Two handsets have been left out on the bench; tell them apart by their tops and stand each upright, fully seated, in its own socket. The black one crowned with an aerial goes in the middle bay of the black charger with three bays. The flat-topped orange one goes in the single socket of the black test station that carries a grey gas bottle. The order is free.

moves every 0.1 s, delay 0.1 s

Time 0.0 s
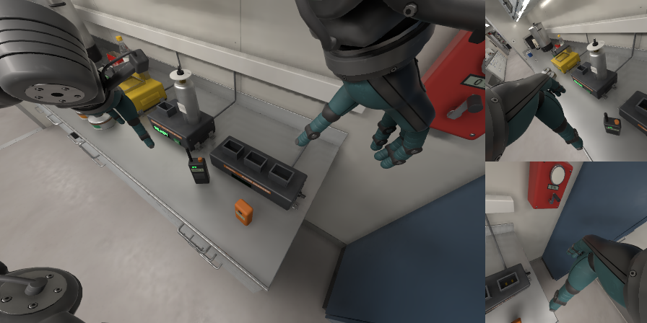C552 R538546294491599511599509496096t515488623i521606624m504606625r487607622e552500206 L443567324511599510562501421096t515512623i521394624m504394625r487393622e370523261

hold
B500498501
B500491504
B500482509
B500473514
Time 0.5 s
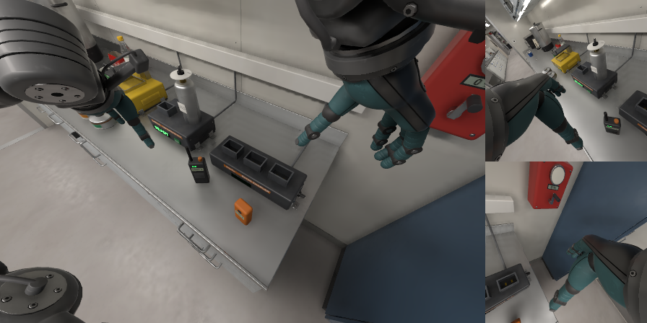C551 R537546295491599511599509494096t515488623i521606624m504606625r487607622e549501206 L443568327511599510560501420096t515512623i521394624m504394625r487393622e368523265

B500465518
B499457521
B498450525
B497444528
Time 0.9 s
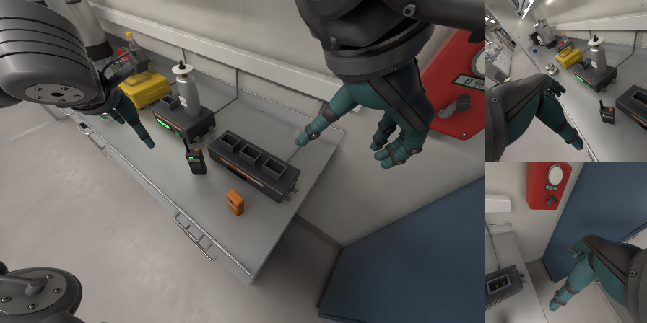C551 R536545295491599511600509497096t515488623i521606624m504606625r487607622e550499208 L441566324511599510563501422096t515512623i521394624m504394625r487393622e367522261

B495439531
B493435532
B492432534
B491431535
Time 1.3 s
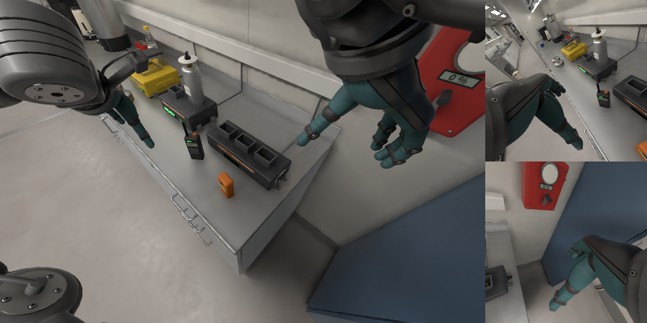C551 R538545293491599511599509496096t515488623i521606624m504606625r487607622e550499206 L443567323511599510562501421096t515512623i521394624m504394625r487393622e368522263

B488431535
B486432535
B485434534
B484437532
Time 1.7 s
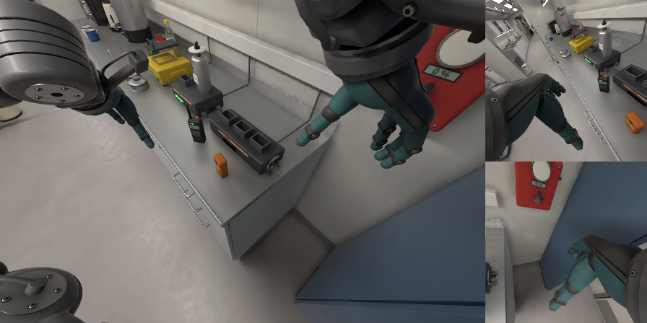C552 R537547293491599511600509497096t515488623i521606624m504606625r487607622e549501207 L441568322511599510562501422096t515512623i521394624m504394625r487393622e367524262

B484442530
B484448527
B484454524
B486461521
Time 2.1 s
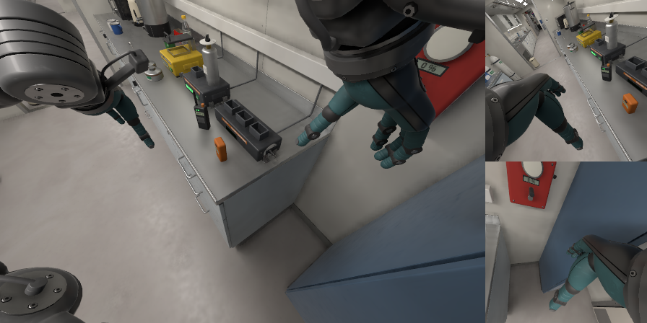C552 R533547290491599511600509497096t515488623i521606624m504606625r487607622e547501203 L437568318511599510563501422096t515512623i521394624m504394625r487393622e365524256

B489469517
B491477513
B494485508
B497493504
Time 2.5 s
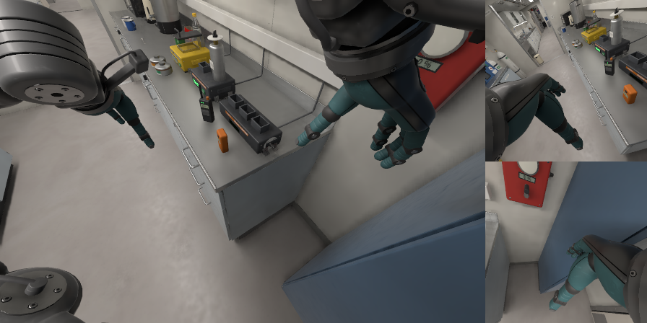C552 R537545295491599511599509496096t515488623i521606624m504606625r487607622e551499207 L442567325511599510561501421096t515512623i521394624m504394625r487393622e369522263

hold
hold
hold
hold
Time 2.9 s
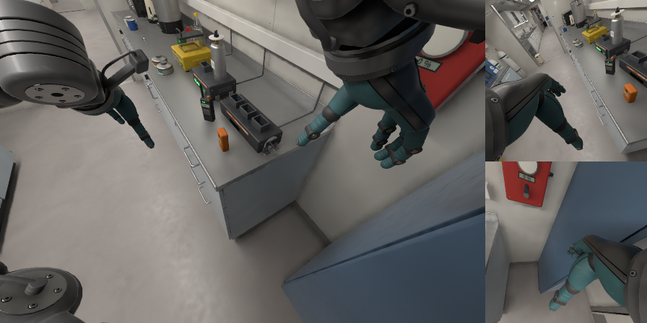C552 R537544293491599511599509495096t515488623i521606624m504606625r487607622e551498205 L442565324511599510561501421096t515512623i521394624m504394625r487393622e369521260

L502502506502501497500t500497501i500503501m500504500r500504500
L504504514504502494500t500496501i500505501m500505500r500505500
L507507523506503490500t500495501m500505500r500505500
L510510529507504487500t500496501i500503500m500501500r500504500
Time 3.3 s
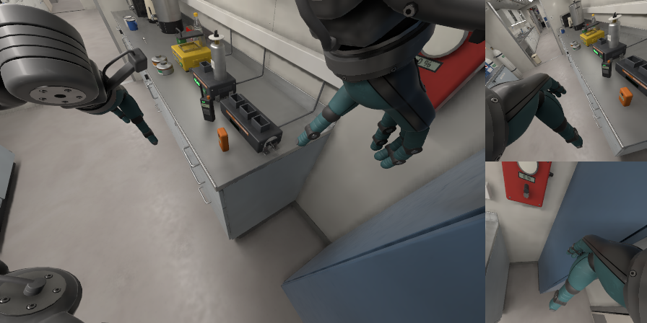C552 R537544293491599511599509495096t515488623i521606624m504606625r487607622e551498205 L443566328517598513560500420095t515509624i521399625m504398625r488398622e367523261

L511511532508505486500t500491502i500504501m500502500r500503500
L511511533509505486500t500498500i500502500m500503500
L510511534509505485500t500494501i500504501
L510511534509505485500t500488501i500507501m500504500
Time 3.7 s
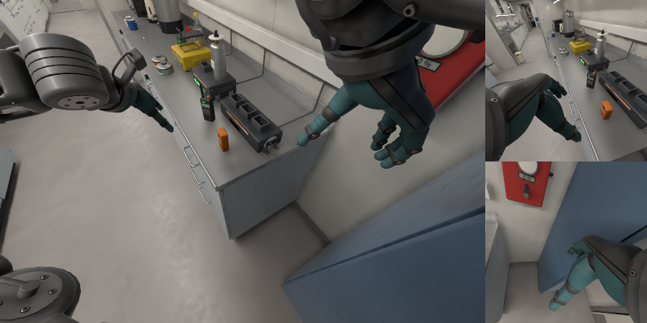C552 R537544293491599511599509495096t515488623i521606624m504606625r487607622e551498205 L449571342538590522553498415086t515502625i521403626m504401625r488401622e363532267

L511512534509505485500t500502499i500499499m500501500
L511512533509505485500m500499500
L511513534509504485500i500495499
L511516535510504485500m500499500
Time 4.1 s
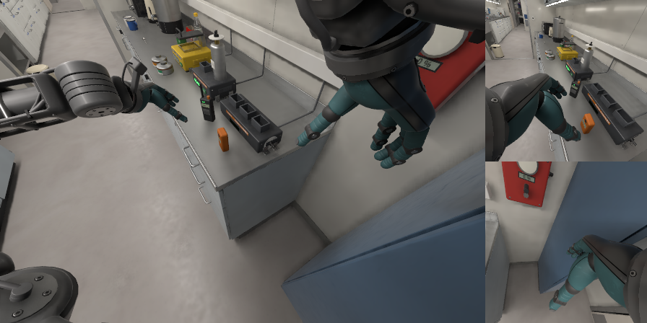C552 R537544293491599511599509495096t515488623i521606624m504606625r487607622e551498205 L455575357559575528546497411085t515502625i521403625m504402625r488401622e361541270

L512523534509504486500t500502500
L513530532508504487500t500501500
L513538526506503489500
L511544518505502493500
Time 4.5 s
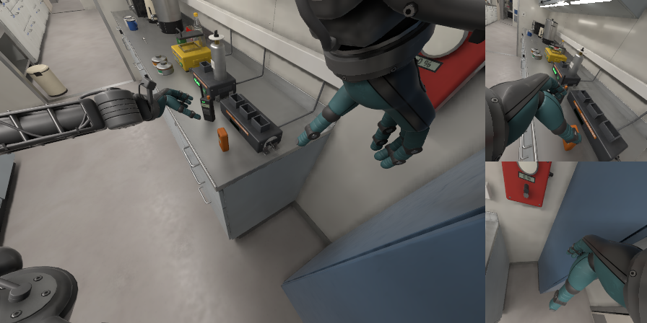C552 R537544293491599511599509495096t515488623i521606624m504606625r487607622e550498205 L461585371575558532540499408088t515505624i521401625m504402625r488401622e362549278

L509547511503501496500
L508547507
L507545504
L507542503
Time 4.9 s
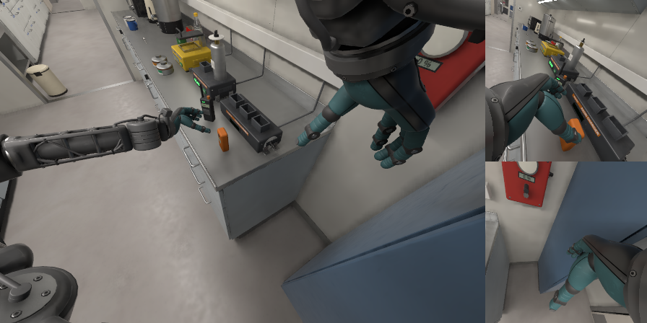C552 R537544293491599511599509495096t515488623i521606624m504606625r487607622e550498205 L465605375579553532538500407088t515505624i521402625m504402625r488401622e364559285

L505532502
L503520501
L501509501
hold
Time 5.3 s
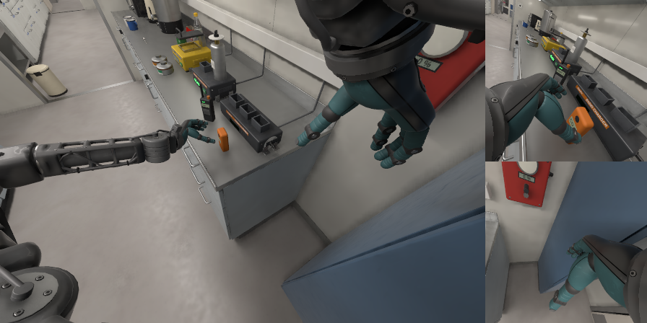C552 R537544293491599511599509495096t515488623i521606624m504606625r487607622e550498205 L467617376579553532538500408088t515505624i521402625m504402625r488401622e367565290

hold
hold
L504501501t500495500i500505500m500505500r500505500
L509503502
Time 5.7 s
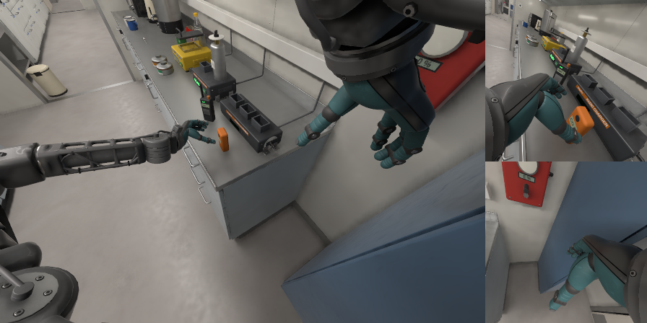C552 R537544293491599511599509495096t515488623i521606624m504606625r487607622e550498205 L467617376578553532538500408088t515504624i521402625m504402625r488401622e367566290

L514506503t500495500i500505500m500505500r500505500
L517508505500501501500t500495500i500505500m500505500r500505500
L518509506t500495500i500505500m500505500r500505500
L516509506500500500500t500495500i500505500m500505500r500505500
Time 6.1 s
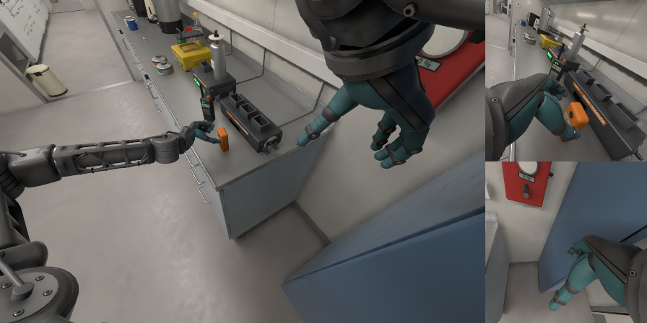C552 R537544293491599511599509495096t515488623i521606624m504606625r487607622e550498205 L473620378578554532537500407073t515497624i521409625m504409625r488408622e370571294

L515510506t500495500i500505500m500505500r500505500
L514510505t500496500i500505500m500505500r500505500
L510507504t500496500i500505500m500505500r500505500
L506504503t500496500i500505500m500505500r500505500
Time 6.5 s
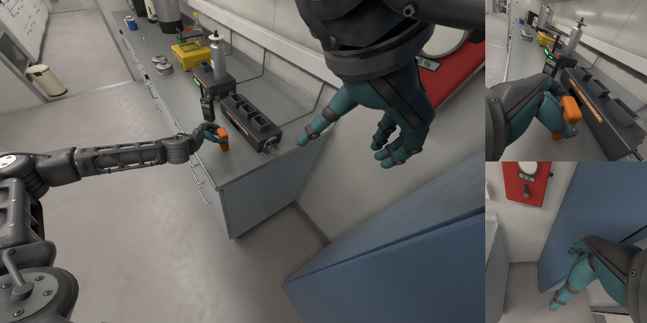C552 R537544293491599511599509495096t515488623i521606624m504606625r487607622e550498205 L480624380578553532538500407061t515492624i521416625m504415625r488415621e374578298

L503502502t500496500i500505500m500505500r500505500
Lt500496500i500505500m500505500r500505500
Lt500496500i500505500m500505500r500505500
Lt500501500i501500500m500505500r500505500
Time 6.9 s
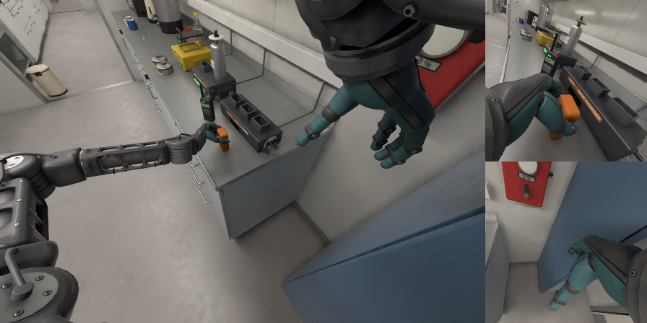C552 R537544293491599511599509495096t515488623i521606624m504606625r487607622e550498205 L481624380578553532538500407052t515488624i521421625m504421625r488421622e376579299

Lt500494500i500503500m500502500r500505500
Lt501477496i500511498m500504498
Lt502462491i499520496m500508498r500504499
Lt503459488i499521495m500510497r500505499
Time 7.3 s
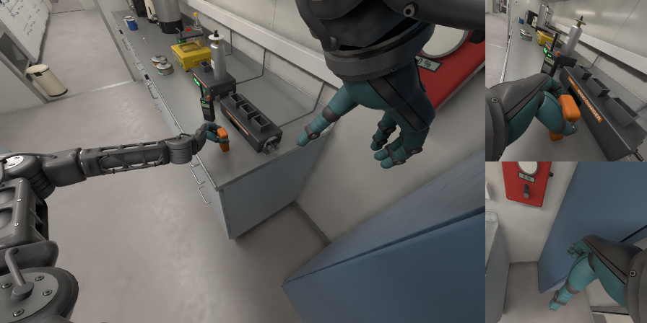C552 R537544293491599511599509495096t515488623i521606624m504606625r487607622e551498205 L481624380578553532538500407049t516487624i521423625m504423625r488424622e376579299

Lt502459487i499524494m500513497r500506499
hold
L500499500
L500492500
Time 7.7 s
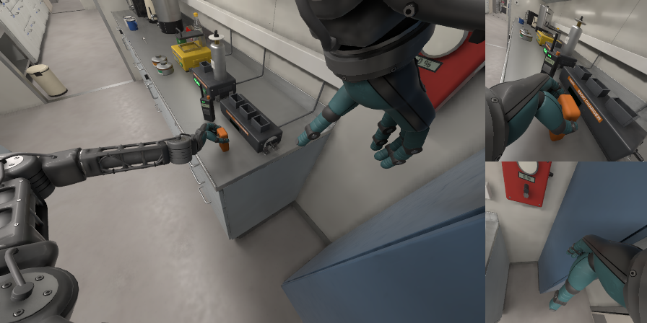C552 R537544293491599511599509495096t515488623i521606624m504606625r487607622e551498205 L481624380578553532538500407048t516486624i521423625m504423625r487424622e376579299

L500483500
L500470500
L500460500
L500455500
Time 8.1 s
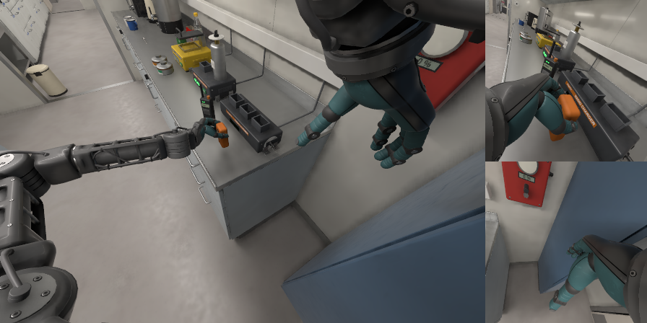C552 R537544293491599511599509495096t515488623i521606624m504606625r487607622e551498205 L481615380578553532538500407048t516486624i520423625m504423625r487424622e375577299

L499456501
L499456503
L499455507t501460488r501506499
L497456513500499500500
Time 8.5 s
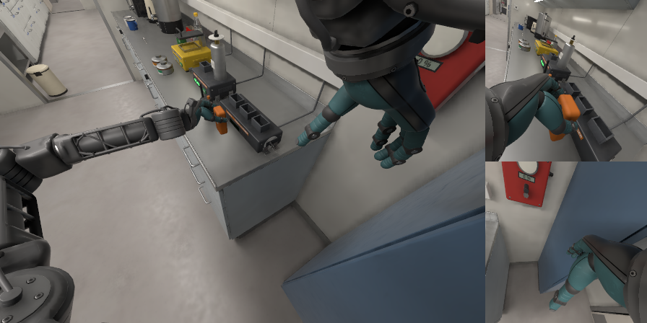C552 R537544293491599511599509495096t515488623i521606624m504606625r487607622e551498205 L480597381578554532538500407048t516486624i520423625m504423625r487424622e373573298

L496458518500498500500
L494460525500497499500
L493463532500497499500
L492467538500496500500
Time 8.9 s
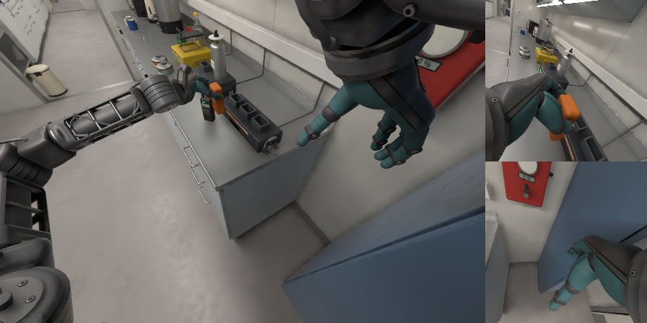C552 R537544293491599511599509495096t515488623i521606624m504606625r487607622e550498205 L478579390577553534541500409048t516486624i520423625m504423625r487424622e377573301

L491471541500496500500e523503518
L490473542500496500500
L490473543500496500500t500459488
L491474542500496500500
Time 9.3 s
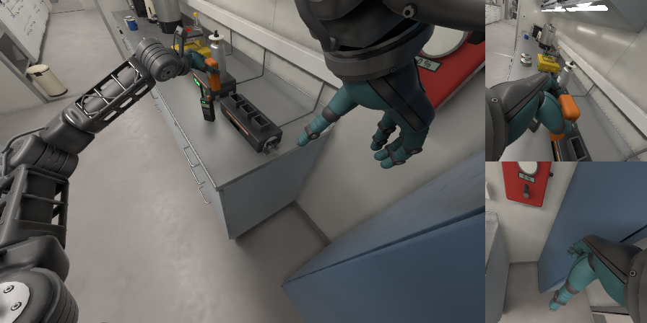C552 R537544293491599511599509495096t515488623i521606624m504606625r487607622e551498205 L474566408575554538545500411048t516486624i520423625m504423625r487424622e386575308

L492476538501496500500
L493482529501496500500
L496488519
L498494509
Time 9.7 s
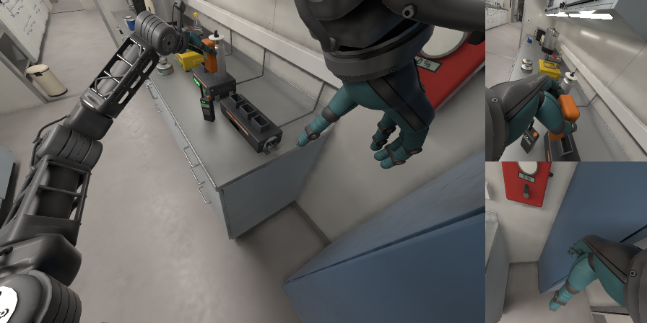C552 R537544293491599511599509495096t515488623i521606624m504606625r487607622e550498205 L471557423573553542550500413048t514486624i520423625m504423625r487424622e399574315

hold
hold
hold
B501501500
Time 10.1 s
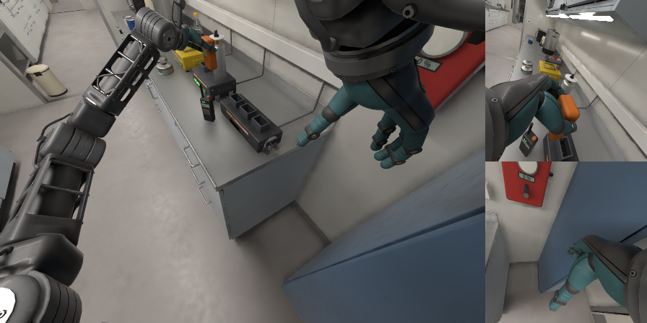C552 R537544293491599511599509495096t515488623i521606624m504606625r487607622e551498205 L471556424573553543550500413048t514486624i520423625m504423625r487424622e401574316

B502505500
B505513500
B510523500
B514533500
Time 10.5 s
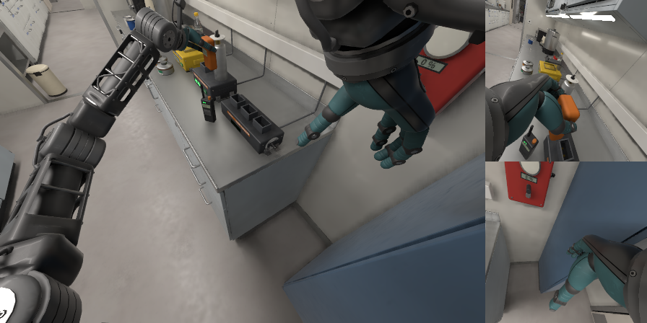C552 R536546297491599511599509495096t515488623i521606624m504606625r487607622e551499207 L471558428573553543550500414048t514486624i520423625m504423625r487424622e401575319

B517542501
B521548501
B524554501
Lt503459488 B525559500
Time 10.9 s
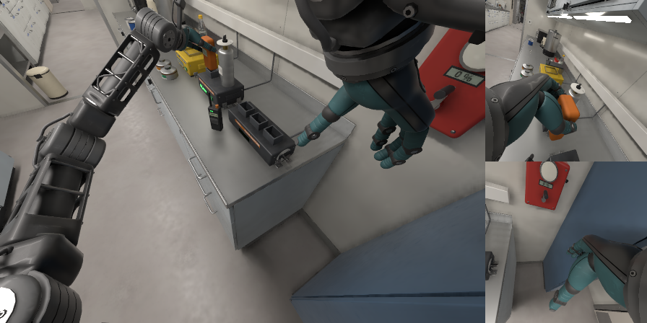C552 R536549301491599511599509496096t515488623i521606624m504606625r487607622e552503210 L470561432573553543551500414048t514486624i520423625m504423625r487424622e402578320

B526562500
B527563501
B527563501
B526561501
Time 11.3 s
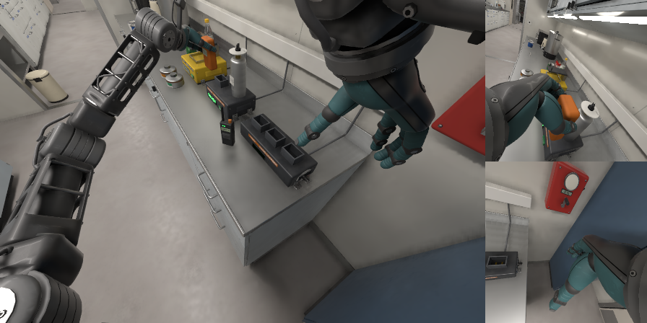C552 R535545299491599511599509496096t515488623i521606624m504606625r487607622e552499208 L468558430573553544551500414048t514486624i520423625m504423625r487424622e402575318

B525558500
B523553500
B520547500
B517540501
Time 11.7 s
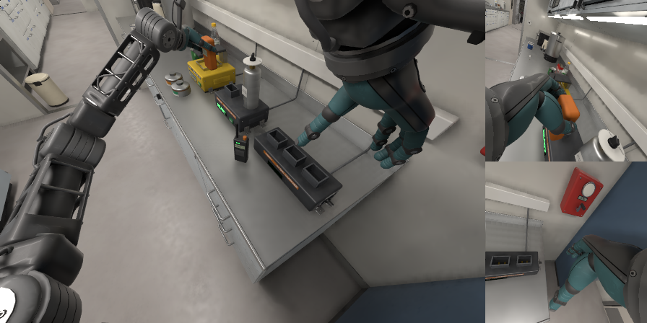C553 R535548295491599511599509495096t515488623i521606624m504606625r487607622e550502204 L469561426573553543550501414048t514486624i520423625m504423625r487424622e401578315

B514532501
B510524500
B506514500
hold
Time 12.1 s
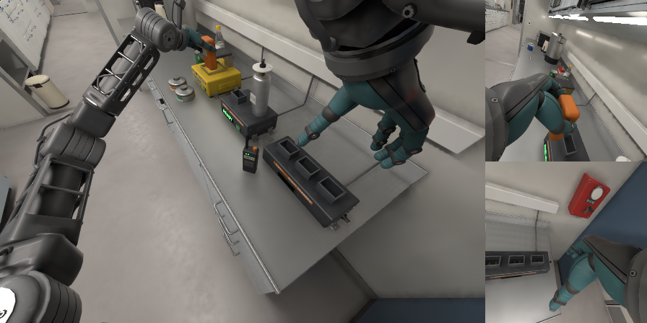C552 R536548294491599511599509495096t515488623i521606624m504606625r487607622e550502205 L471560425573553542550501413048t514486624i520423625m504423625r487424622e401577316

hold
hold
hold
hold
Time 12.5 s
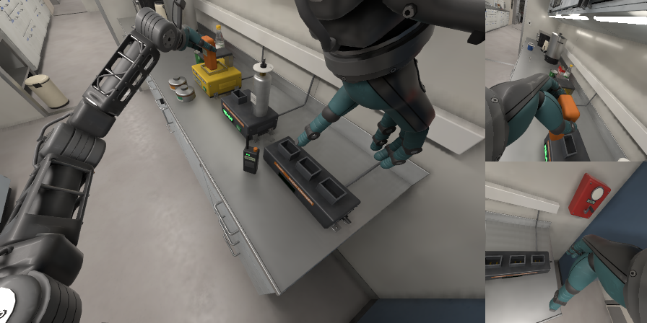C552 R536545297491599511599509495096t515488623i521606624m504606625r487607622e550499209 L470557428573553543550500414048t514486624i520423625m504423625r487424622e401574320

hold
L507505504
L515512508
L525521514
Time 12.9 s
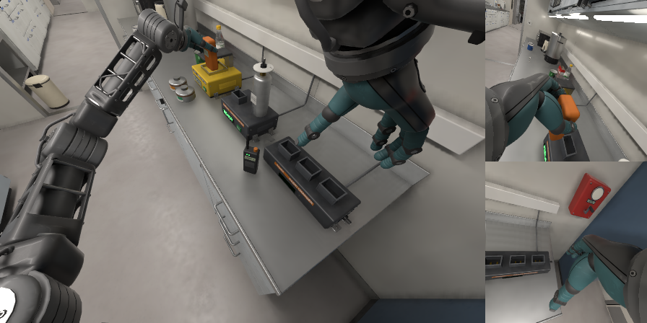C552 R536545297491599511599509495096t515488623i521606624m504606625r487607622e550499209 L472559429573553543550500414048t514486624i520423625m504423625r487424622e401575320

L530527518
L535530520
L535530519500499500500
L533531518
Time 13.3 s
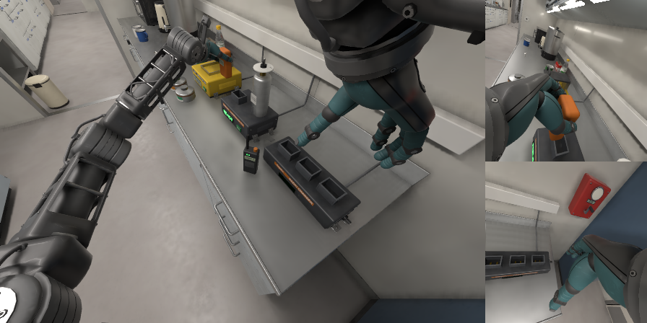C552 R536545297491599511599509495096t515488623i521606624m504606625r487607622e550499209 L485570437573553543550500414048t514486624i520423625m504423625r487424622e413578323

L528532516
L520533512
L511531507
L505523503
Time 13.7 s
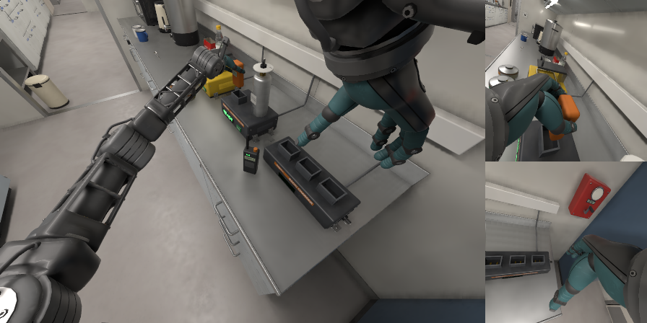C552 R536545297491599511599509495096t515488623i521606624m504606625r487607622e550499209 L496584443573553543551500414048t514486624i520423625m504423625r487424622e427580325

L502513501e500502500
L500505500
L498501500
hold
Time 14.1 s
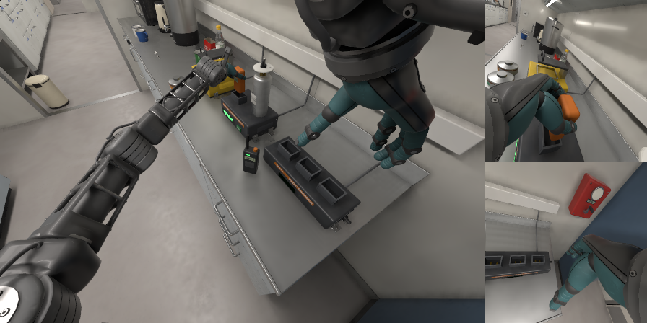C552 R536545297491599511599509496096t515488623i521606624m504606625r487607622e550499209 L497590443573553543551500414048t514486624i520423625m504423625r487424622e428582325

Lt504459487r500506499
hold
hold
L500501501500501501500
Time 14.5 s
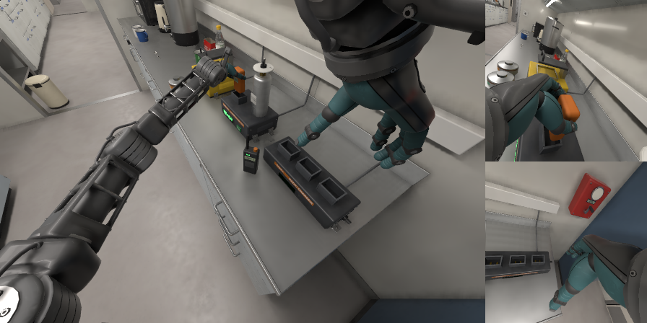C552 R536545297491599511599509496096t515488623i521606624m504606625r487607622e550499209 L497590443573553543551500414048t515486624i520423625m504423625r487424622e428582325

L500504501500502501500
L500507501501502501500
L499510501
L499511501
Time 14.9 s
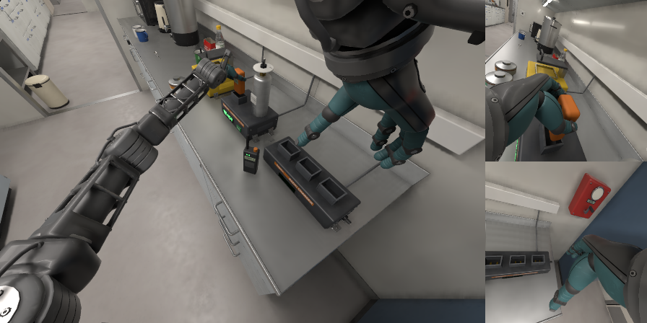C552 R536545297491599511599509495096t515488623i521606624m504606625r487607622e550499209 L497592444573554542549502413048t515486624i520423625m504423625r487424622e428583325

L500510500
L500512500
L500514500
L500515500
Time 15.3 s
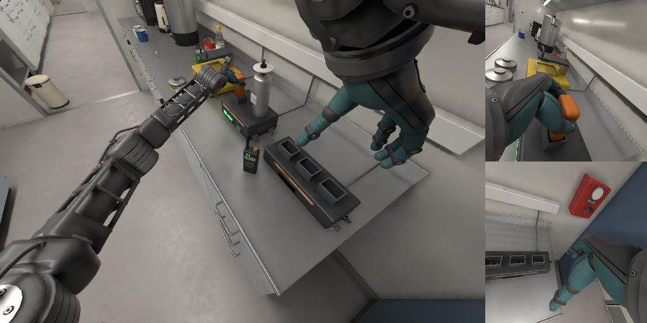C552 R536545297491599511599509496096t515488623i521606624m504606625r487607622e550499209 L496597444573554542549502413048t515486624i520423625m504423625r487424622e428585324

L500513500
L499511500
L500506500t502459488r500507498
L500502500
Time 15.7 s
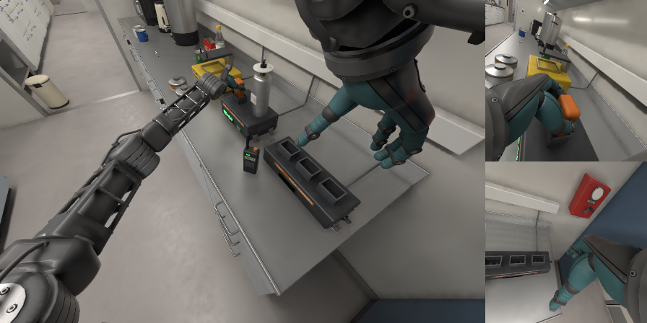C552 R536545297491599511599509496096t515488623i521606624m504606625r487607622e550499209 L496602444573553542549502413048t516486624i520423625m504423625r487424622e428587324

hold
L500502500
hold
Lt500468493i500518497m501509498r501504499
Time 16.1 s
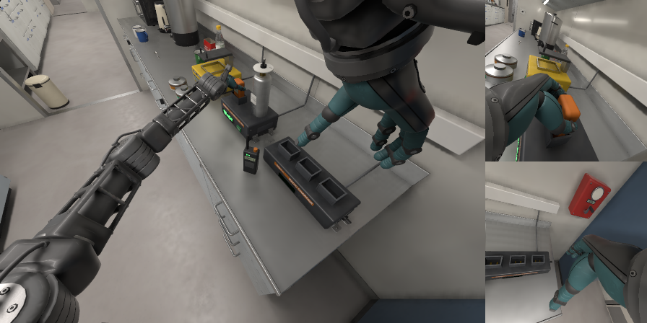C552 R536545297491599511599509496096t515488623i521606624m504606625r487607622e550499209 L497602444573553542549502413048t516486624i520423625m504424625r487424621e428588324

L500501500t500489499i500506500m500503500r500501500
L500500500t500501500i500499500m500499500r500499500
Lt500503500i500497500m500497500r500497500
L499499499t500504500i500495500m500495500r500495500
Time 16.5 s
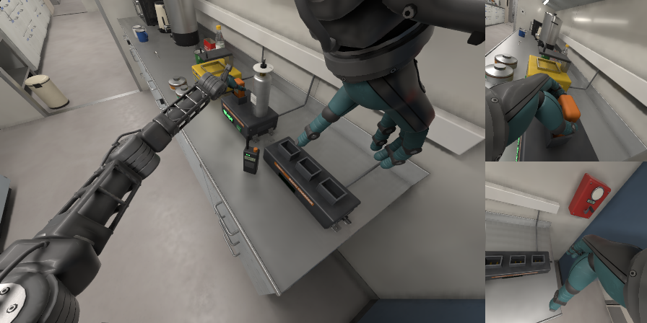C552 R536545297491599511599509496096t515488623i521606624m504606625r487607622e550499209 L496602444573554542549502413051t516489625i521422626m504422625r487423621e428587324

L496496498t500514499i500483500m500483500r500484500
L491493495t500518499i500482500m500481500r500480500
L484489492t500512499r501486500
L479485489t500504500r501493500
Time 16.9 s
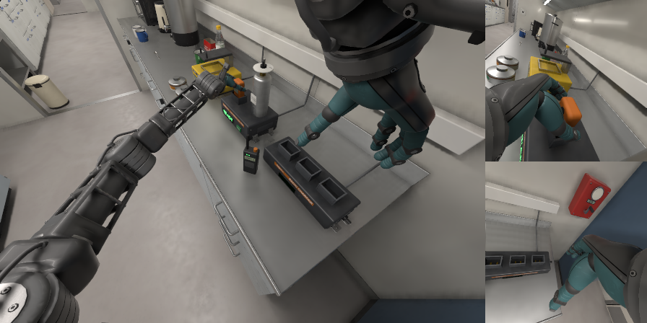C552 R536545297491599511599509496096t515488623i521606624m504606625r487607622e550499209 L494600442573554542549502413084t516504624i521404626m504405626r487405622e425588324

L475481486e465495495
L473478485500501500500e463491494
L471475484
L470472483
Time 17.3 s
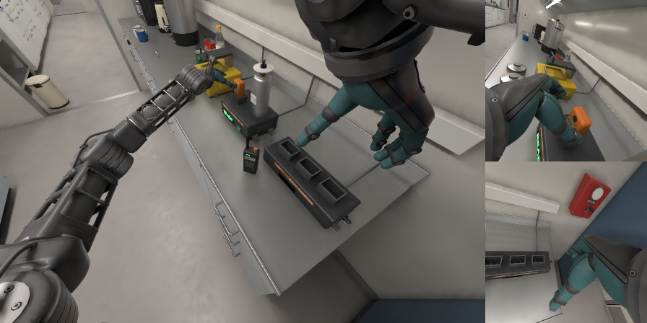C552 R536545297491599511599509496096t515488623i521606624m504606625r487607622e550499209 L483592436573554542549502413088t515505624i521402626m504402625r488401622e411586321

L470471482
L471473484
L478480488
L486488492
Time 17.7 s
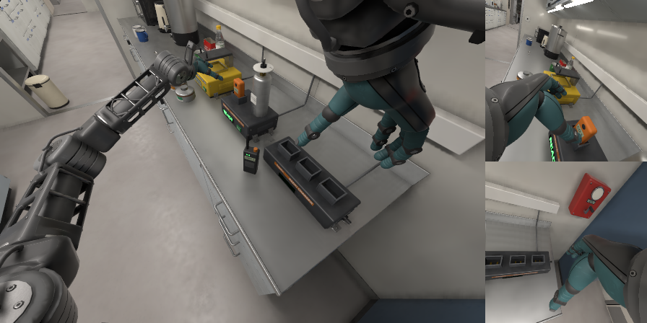C552 R536545297491599511599510496096t515488623i521606624m504606625r487607622e550499209 L470580429573554542549502413088t515505624i521402626m504402625r488401622e397582317

L494494496
hold
hold
hold
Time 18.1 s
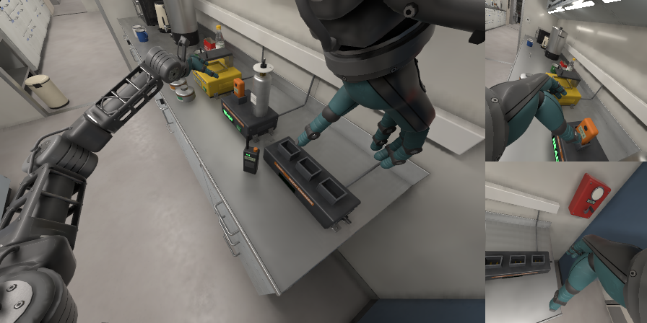C552 R536545297491599511599509496096t515488623i521606624m504606625r487607622e550499209 L468578427573554542548502412088t515505624i521402626m504402625r488401622e393580316

L502503492500503500500t500494500i500505500m500506500r500506500
L504505482500508500500i500510500m500510500r500510500
L505509470500513500500t499494500i500504500m500505500r500505500
L507511462500517501500t499494500i500503500m500505500r500504500
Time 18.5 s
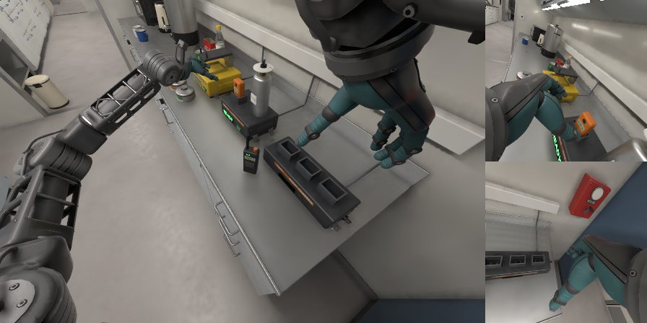C552 R536545297491599511599509496096t515488623i521606624m504606625r487607622e550499209 L469579422576554536541502409075t516500624i521409626m504409625r488409622e390580314

L507513457499518501500m500501500
L508512457499519501500t501487500i500507500m500504499
L509513456499519501500t500496500i500501500m500501500
L509513456499519501500t500502500
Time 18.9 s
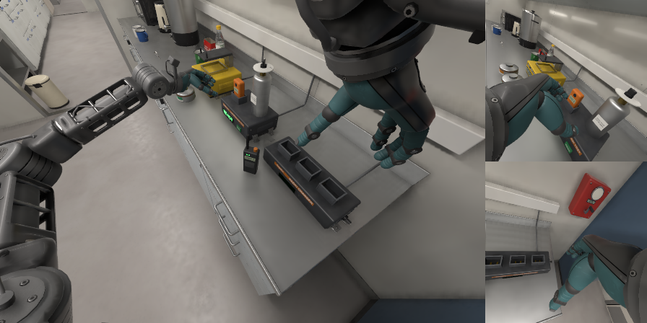C552 R536545297491599511599509496096t515488623i521606624m504606625r487607622e550499209 L473585403582555514516502401062t515490624i521413626m504412625r488411622e378576306

L509513456499520501500i500498500
L509513457500520501500
L511514456500519500500
L513516456499518500500
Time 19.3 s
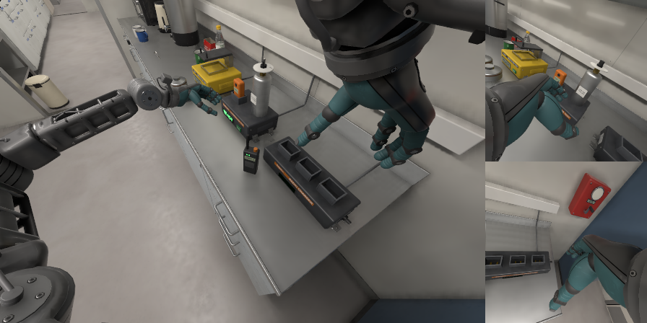C552 R536545297491599511599509496096t515488623i521606624m504606625r487607622e550499209 L477590383582557491488501401068t515494624i521412626m504412625r488411622e371571299

L517520459499517501500
L522525463500514501500
L526528470500510500500
L527529478500506500500
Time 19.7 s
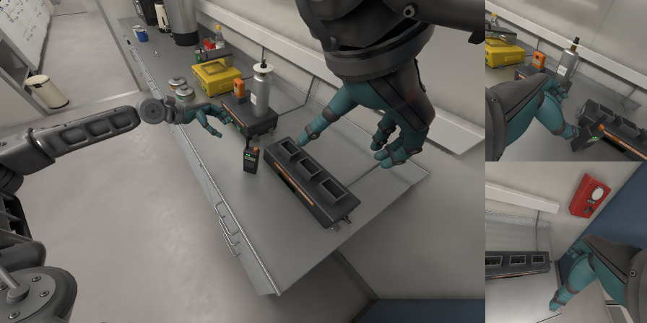C552 R536545297491599511599509496096t515488623i521606624m504606625r487607622e550499209 L484600365578557473467501406068t515494624i521412626m504412625r488411622e369569297

L522523487
L514515493
L506507497
L502502499
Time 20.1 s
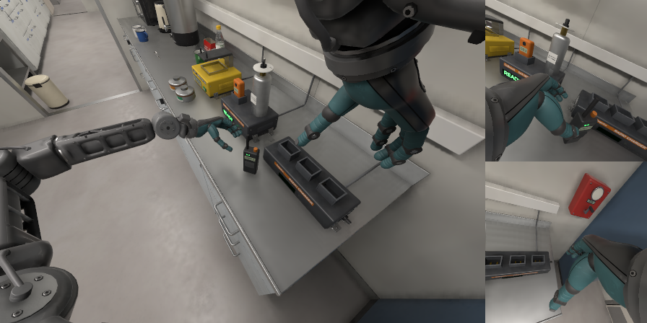C552 R536545297491599511599509495096t515488623i521606624m504606625r487607622e550499209 L492608360577557470463500407068t515494624i521412626m504412625r488411622e372574300

hold
hold
L505502498t500495500i500503500m500505500r500505500
L510506495499501501500
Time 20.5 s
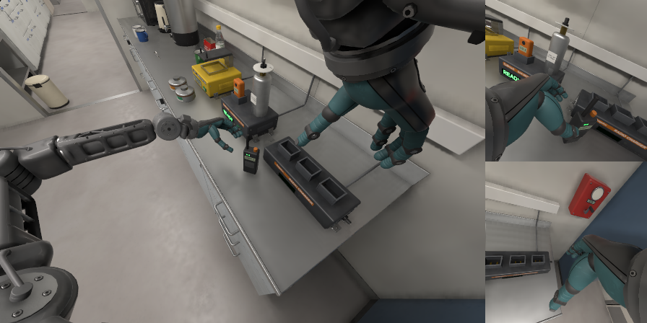C552 R536545297491599511599509496096t515488623i521606624m504606625r487607622e550499209 L493608360577557470464500407068t515494624i521412626m504412625r488411622e372575300

L516510492t500495500i500503500m500505500r500505500
L519513491t500496500i500504500m500505500r500505500
L520515490t500496500m500505500r500505500
L519515492t500496500i500504500m500505500r500505500e510508508
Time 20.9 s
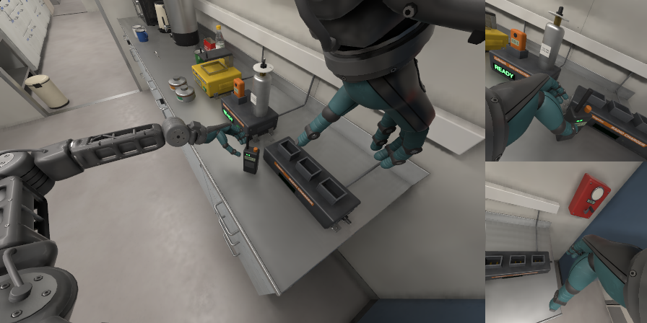C552 R536545297491599511599509495096t515488623i521606624m504606625r487607622e550499209 L500613356576557469463499407056t515488624i521416626m504419625r488418622e375578303

L518514493t500496500i500504500m500505500r500505500e511508508
L517512494t500496500i500504500m500505500r500505500
L513511494t500496500i500505500m500505500r500505500
L508506496t500496500i500505500m500505500r500505500
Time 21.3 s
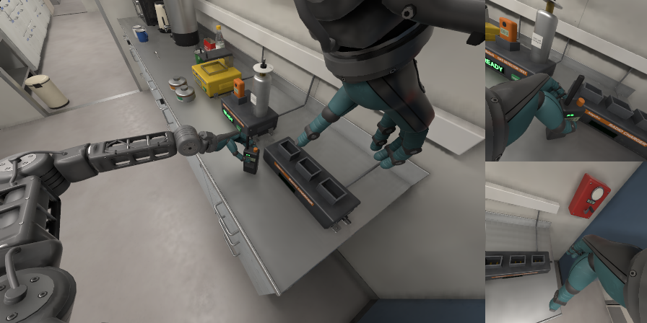C552 R536545297491599511599509496096t515488623i521606624m504606625r487607622e550499209 L507619353576557469462499407045t515483624i521421626m504425625r488424622e380583306

L503502499t500496500i500506500m500505500r500505500
L501501500t500496500i500506500m500505500r500505500
Lt500496500i500506500m500505500r500505500
Lt500496500i500506500m500505500r500505500
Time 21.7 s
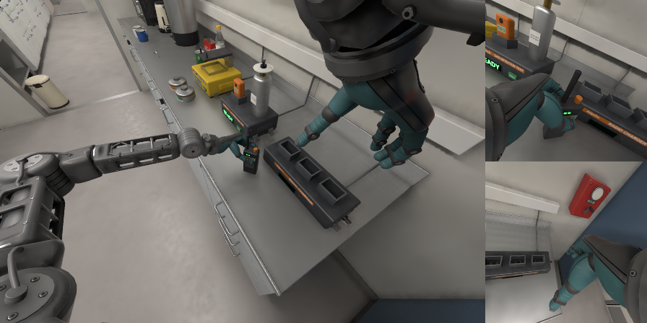C552 R536545297491599511599509496096t515488623i521606624m504606625r487607622e550499209 L509620353576557469463499407034t515479624i521428626m504431625r488431622e381584307

Lt500495500i500507500m500501500r500505500
Lt500500499i500507500r500503500
Lt500498499i500502499m500501499r500501500
Lt501483496i500508497m500506498r500503499
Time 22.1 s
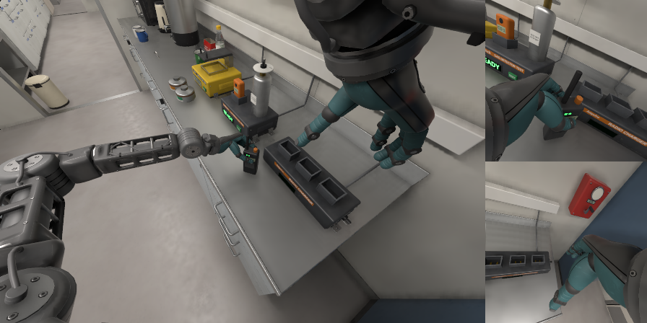C552 R536545297491599511599509496096t515488623i521606624m504606625r487607622e550499209 L509620353576557469463499407030t515479624i521435626m504433626r488435622e381584307

Lt503468490i500515494m500509497r500505498
Lt504459484i499522492m501512496r500506498
L500498500
L500492500
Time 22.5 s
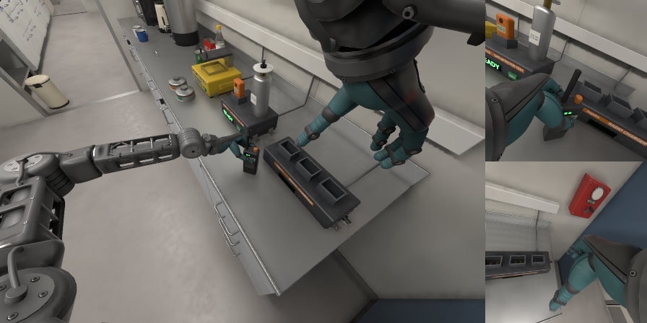C552 R536545297491599511599509496096t515488623i521606624m504606625r487607622e550499209 L509620353576557469463499407026t516476624i520435625m504435625r487436622e381584307

L500482500
L502469500i501523491m500512495
L504460499500501500500
L510456498500504500500
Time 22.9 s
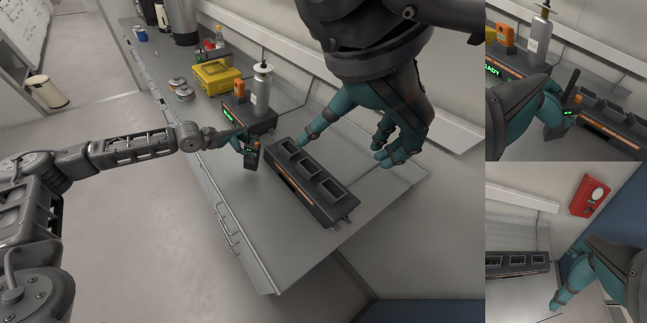C552 R536545297491599511599509495096t515488623i521606624m504606625r487607622e550499209 L509611352576557469462499407026t516475624i521435625m504435625r487436622e381583307

L517457496500507500500
L527462494500511500500
L535468492500514500500
L541475490500515500500
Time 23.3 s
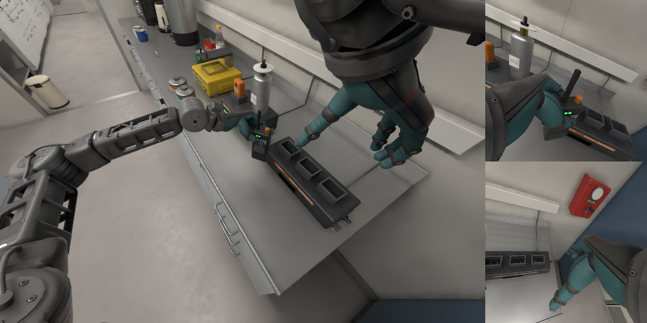C552 R536545297491599511599509495096t515488623i521606624m504606625r487607622e550499209 L518594350571558460451499413026t516476624i522435625m504435625r487435622e387583311

L544482488500516500500e549509521
L546486488500517500500e551506518
L546487489500518500500
L546487489500517499500
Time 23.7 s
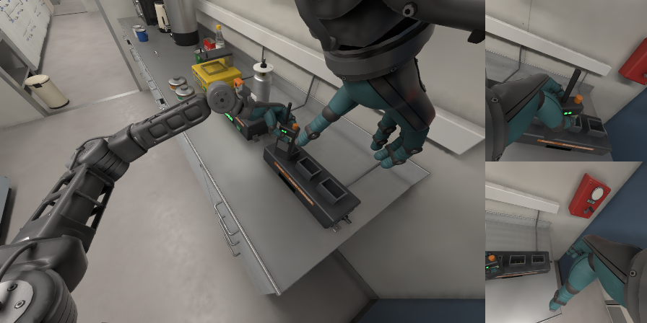C552 R536544297491599511599509495096t515488623i521606624m504606625r487607622e550499209 L536586345559558443431499427026t516476624i522435625m504435625r487435622e408587320

L544490488500516499500
L539497489500515500500
L532506492500512500500
L519511496500506500500
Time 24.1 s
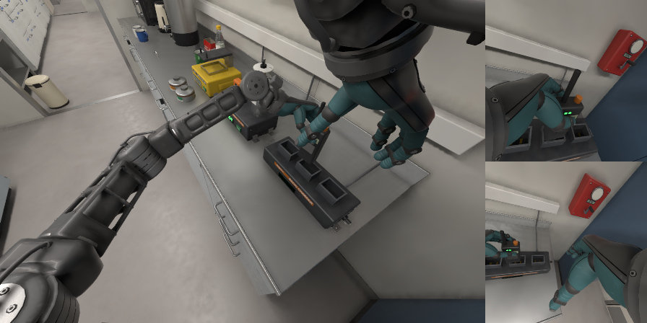C552 R536545297491599511599509495096t515488623i521606624m504606625r487607622e550499209 L553584339544557431416499446026t516476624i522435625m504435625r487435622e432588324

L506510499t502462484r501506498
L500506501
L499502501500500500500
hold
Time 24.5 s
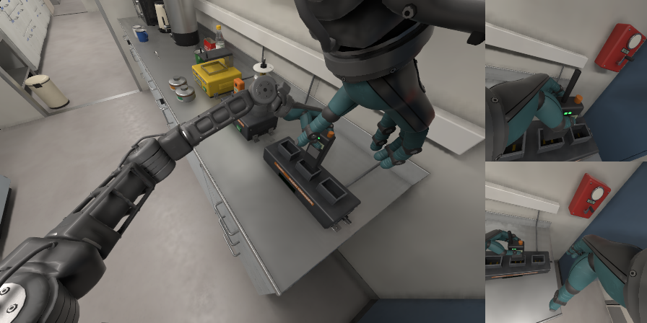C552 R536545297491599511599509496096t515488623i521606624m504606625r487607622e550499209 L556588339542557429414499449026t516476624i522435625m504435625r488435622e438590323

hold
L500501500501501500500
L500504499502501500500
L500507499502502499500
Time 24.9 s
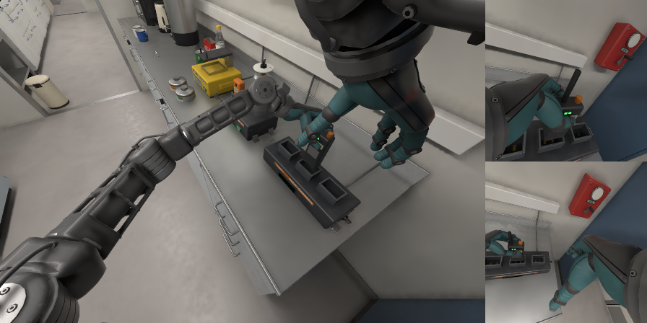C552 R536545297491599511599509496096t515488623i521606624m504606625r487607622e550499209 L556588339541558429414500450026t516476624i522435625m504435625r488435622e438590323

L500510499502502499500
L500511499
L500511500
L500512501e498502500
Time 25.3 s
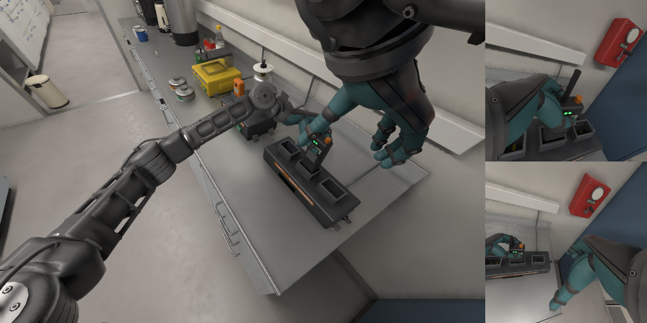C552 R536545297491599511599509495096t515488623i521606624m504606625r487607622e550499209 L556593338540559430413502451026t516476624i522435625m504435625r488435622e438592322

L500514501
L500515500
L500515500
L500511500
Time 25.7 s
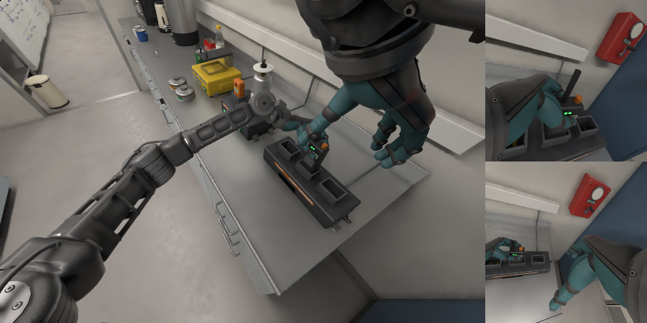C552 R536545297491599511599509495096t515488623i521606624m504606625r487607622e550499209 L556599338540559430413502451026t516476624i522435625m504435625r488435622e437594322

L500507501
hold
hold
hold
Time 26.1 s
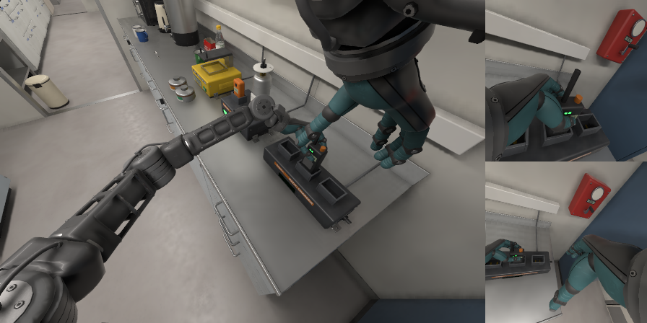C552 R536545297491599511599509496096t515488623i521606624m504606625r487607622e550499209 L556601338540559430413502451026t516476624i522435625m504435625r488435622e437595321

hold
Lt500480495i498512497m500506498r500503499
L500500499t499500500i500501500m500501500r500501500
Lt500502500i500498500m500498500r500498500
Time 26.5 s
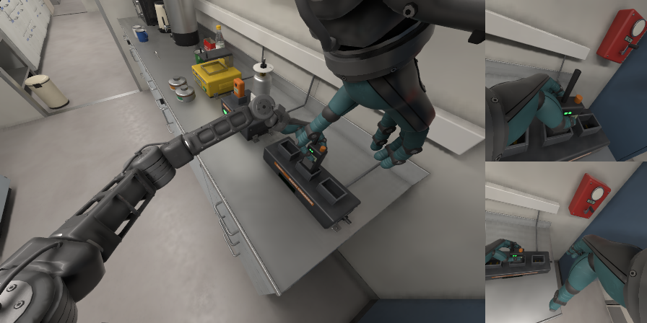C552 R536545297491599511599509496096t515488623i521606624m504606625r487607622e550499209 L556601338540559430413502451027t516476624i521435626m504435625r488435622e437595321

L500499500t500503500i501496500m500496500r500495500
L497496504t500508500i500489500m500489500r500490500
L494491510t499520499i500478499m500482500r500483500
L489485518t499516500i499482500m500482500
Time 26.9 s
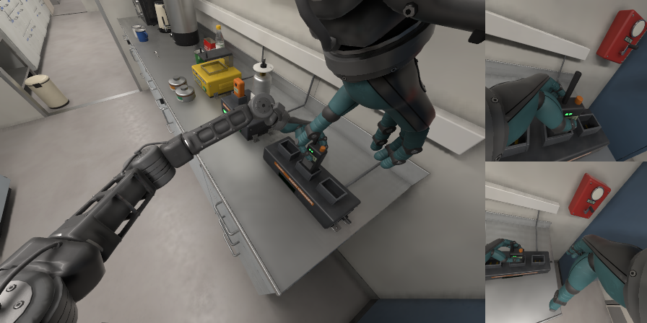C552 R536545297491599511599509496096t515488623i521606624m504606625r487607622e550499209 L555600339540559430413502451042t516483625i522426626m504427625r488428622e437595322

L486479523t499508500r500487500
L481472525
L477466524
L474463522
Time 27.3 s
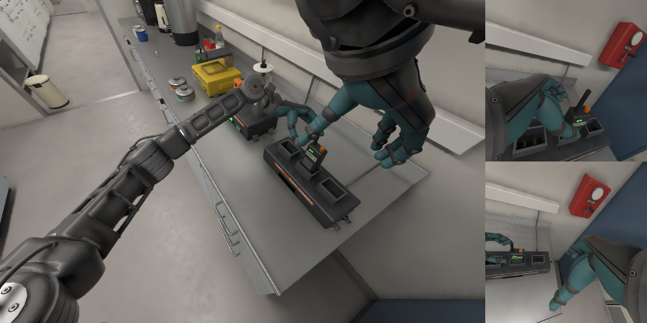C552 R536545297491599511599509496096t515488623i521606624m504606625r487607622e550499209 L549590349540559430413502451069t515495625i521411626m504412625r488412622e437590323

L475463519e493478505
L480471513
L487481509
L494492504
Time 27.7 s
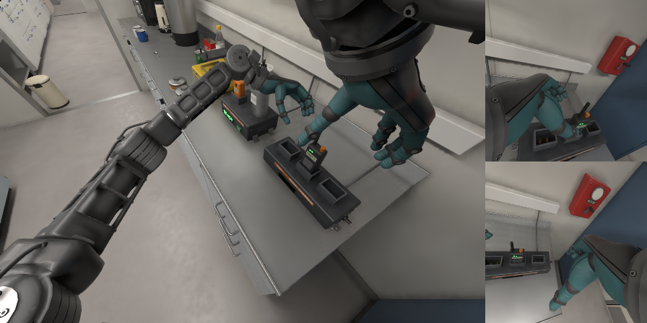C552 R536545297491599511599509496096t515488623i521606624m504606625r487607622e550499209 L539577356540559430413502451068t515495625i521411626m504412625r488412622e434582325

hold
hold
hold
hold
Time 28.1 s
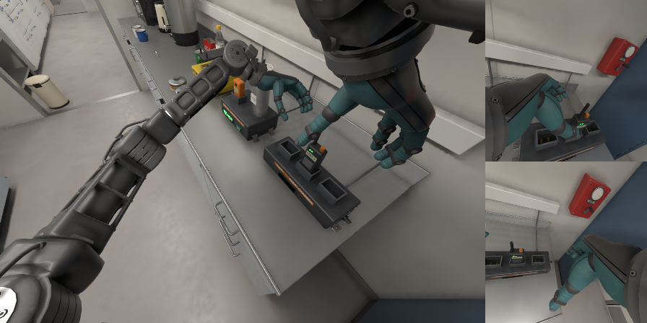C552 R536545297491599511599509495096t515488623i521606624m504606625r487607622e550499209 L538575357540559430413502451068t515495625i521411626m504412625r488412622e434581325

hold
L501501499
hold
hold
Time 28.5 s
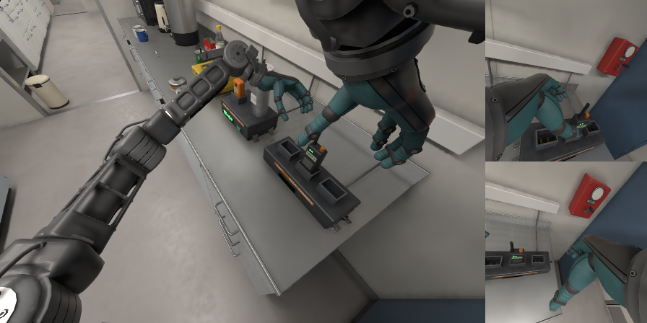C552 R536545297491599511599509495096t515488623i521606624m504606625r487607622e550499209 L539575357540559430413502451068t515495625i521411626m504412625r488412622e434581325

hold
hold
hold
hold
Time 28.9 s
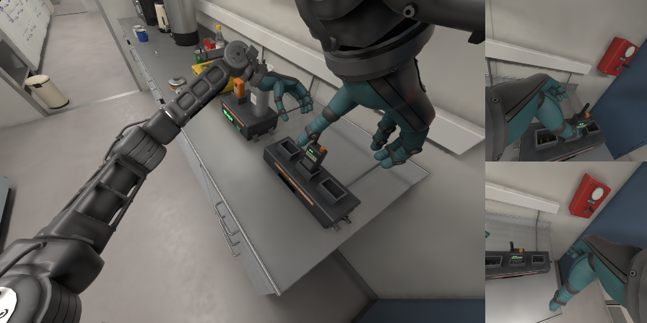C552 R536545297491599511599509496096t515488623i521606624m504606625r487607622e550499209 L539576357540559430413502451068t515495625i521411626m504412625r488412622e434581325

hold
hold
hold
hold
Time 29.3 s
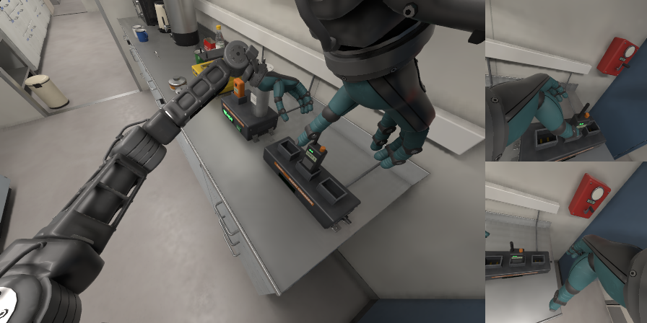C552 R536545297491599511599509496096t515488623i521606624m504606625r487607622e550499209 L539576357540559430413502451068t515495625i521411626m504412625r488412622e434581325

hold
hold
hold
hold
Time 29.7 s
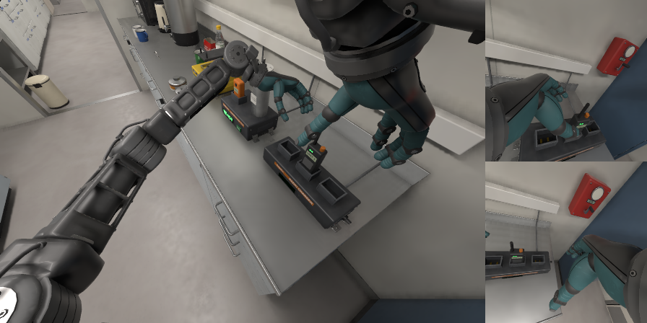C552 R536545297491599511599509496096t515488623i521606624m504606625r487607622e550499209 L539575357540559430413502451068t515495625i521411626m504412625r488412622e434581325

hold
hold
hold
hold
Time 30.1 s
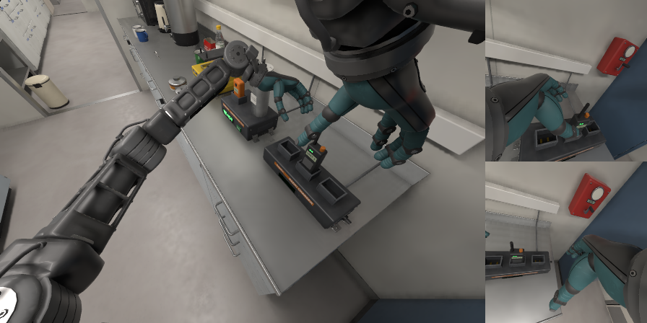C552 R536545297491599511599509496096t515488623i521606624m504606625r487607622e550499209 L539576357540559430413502451068t515495625i521411626m504412625r488412622e434581325

done
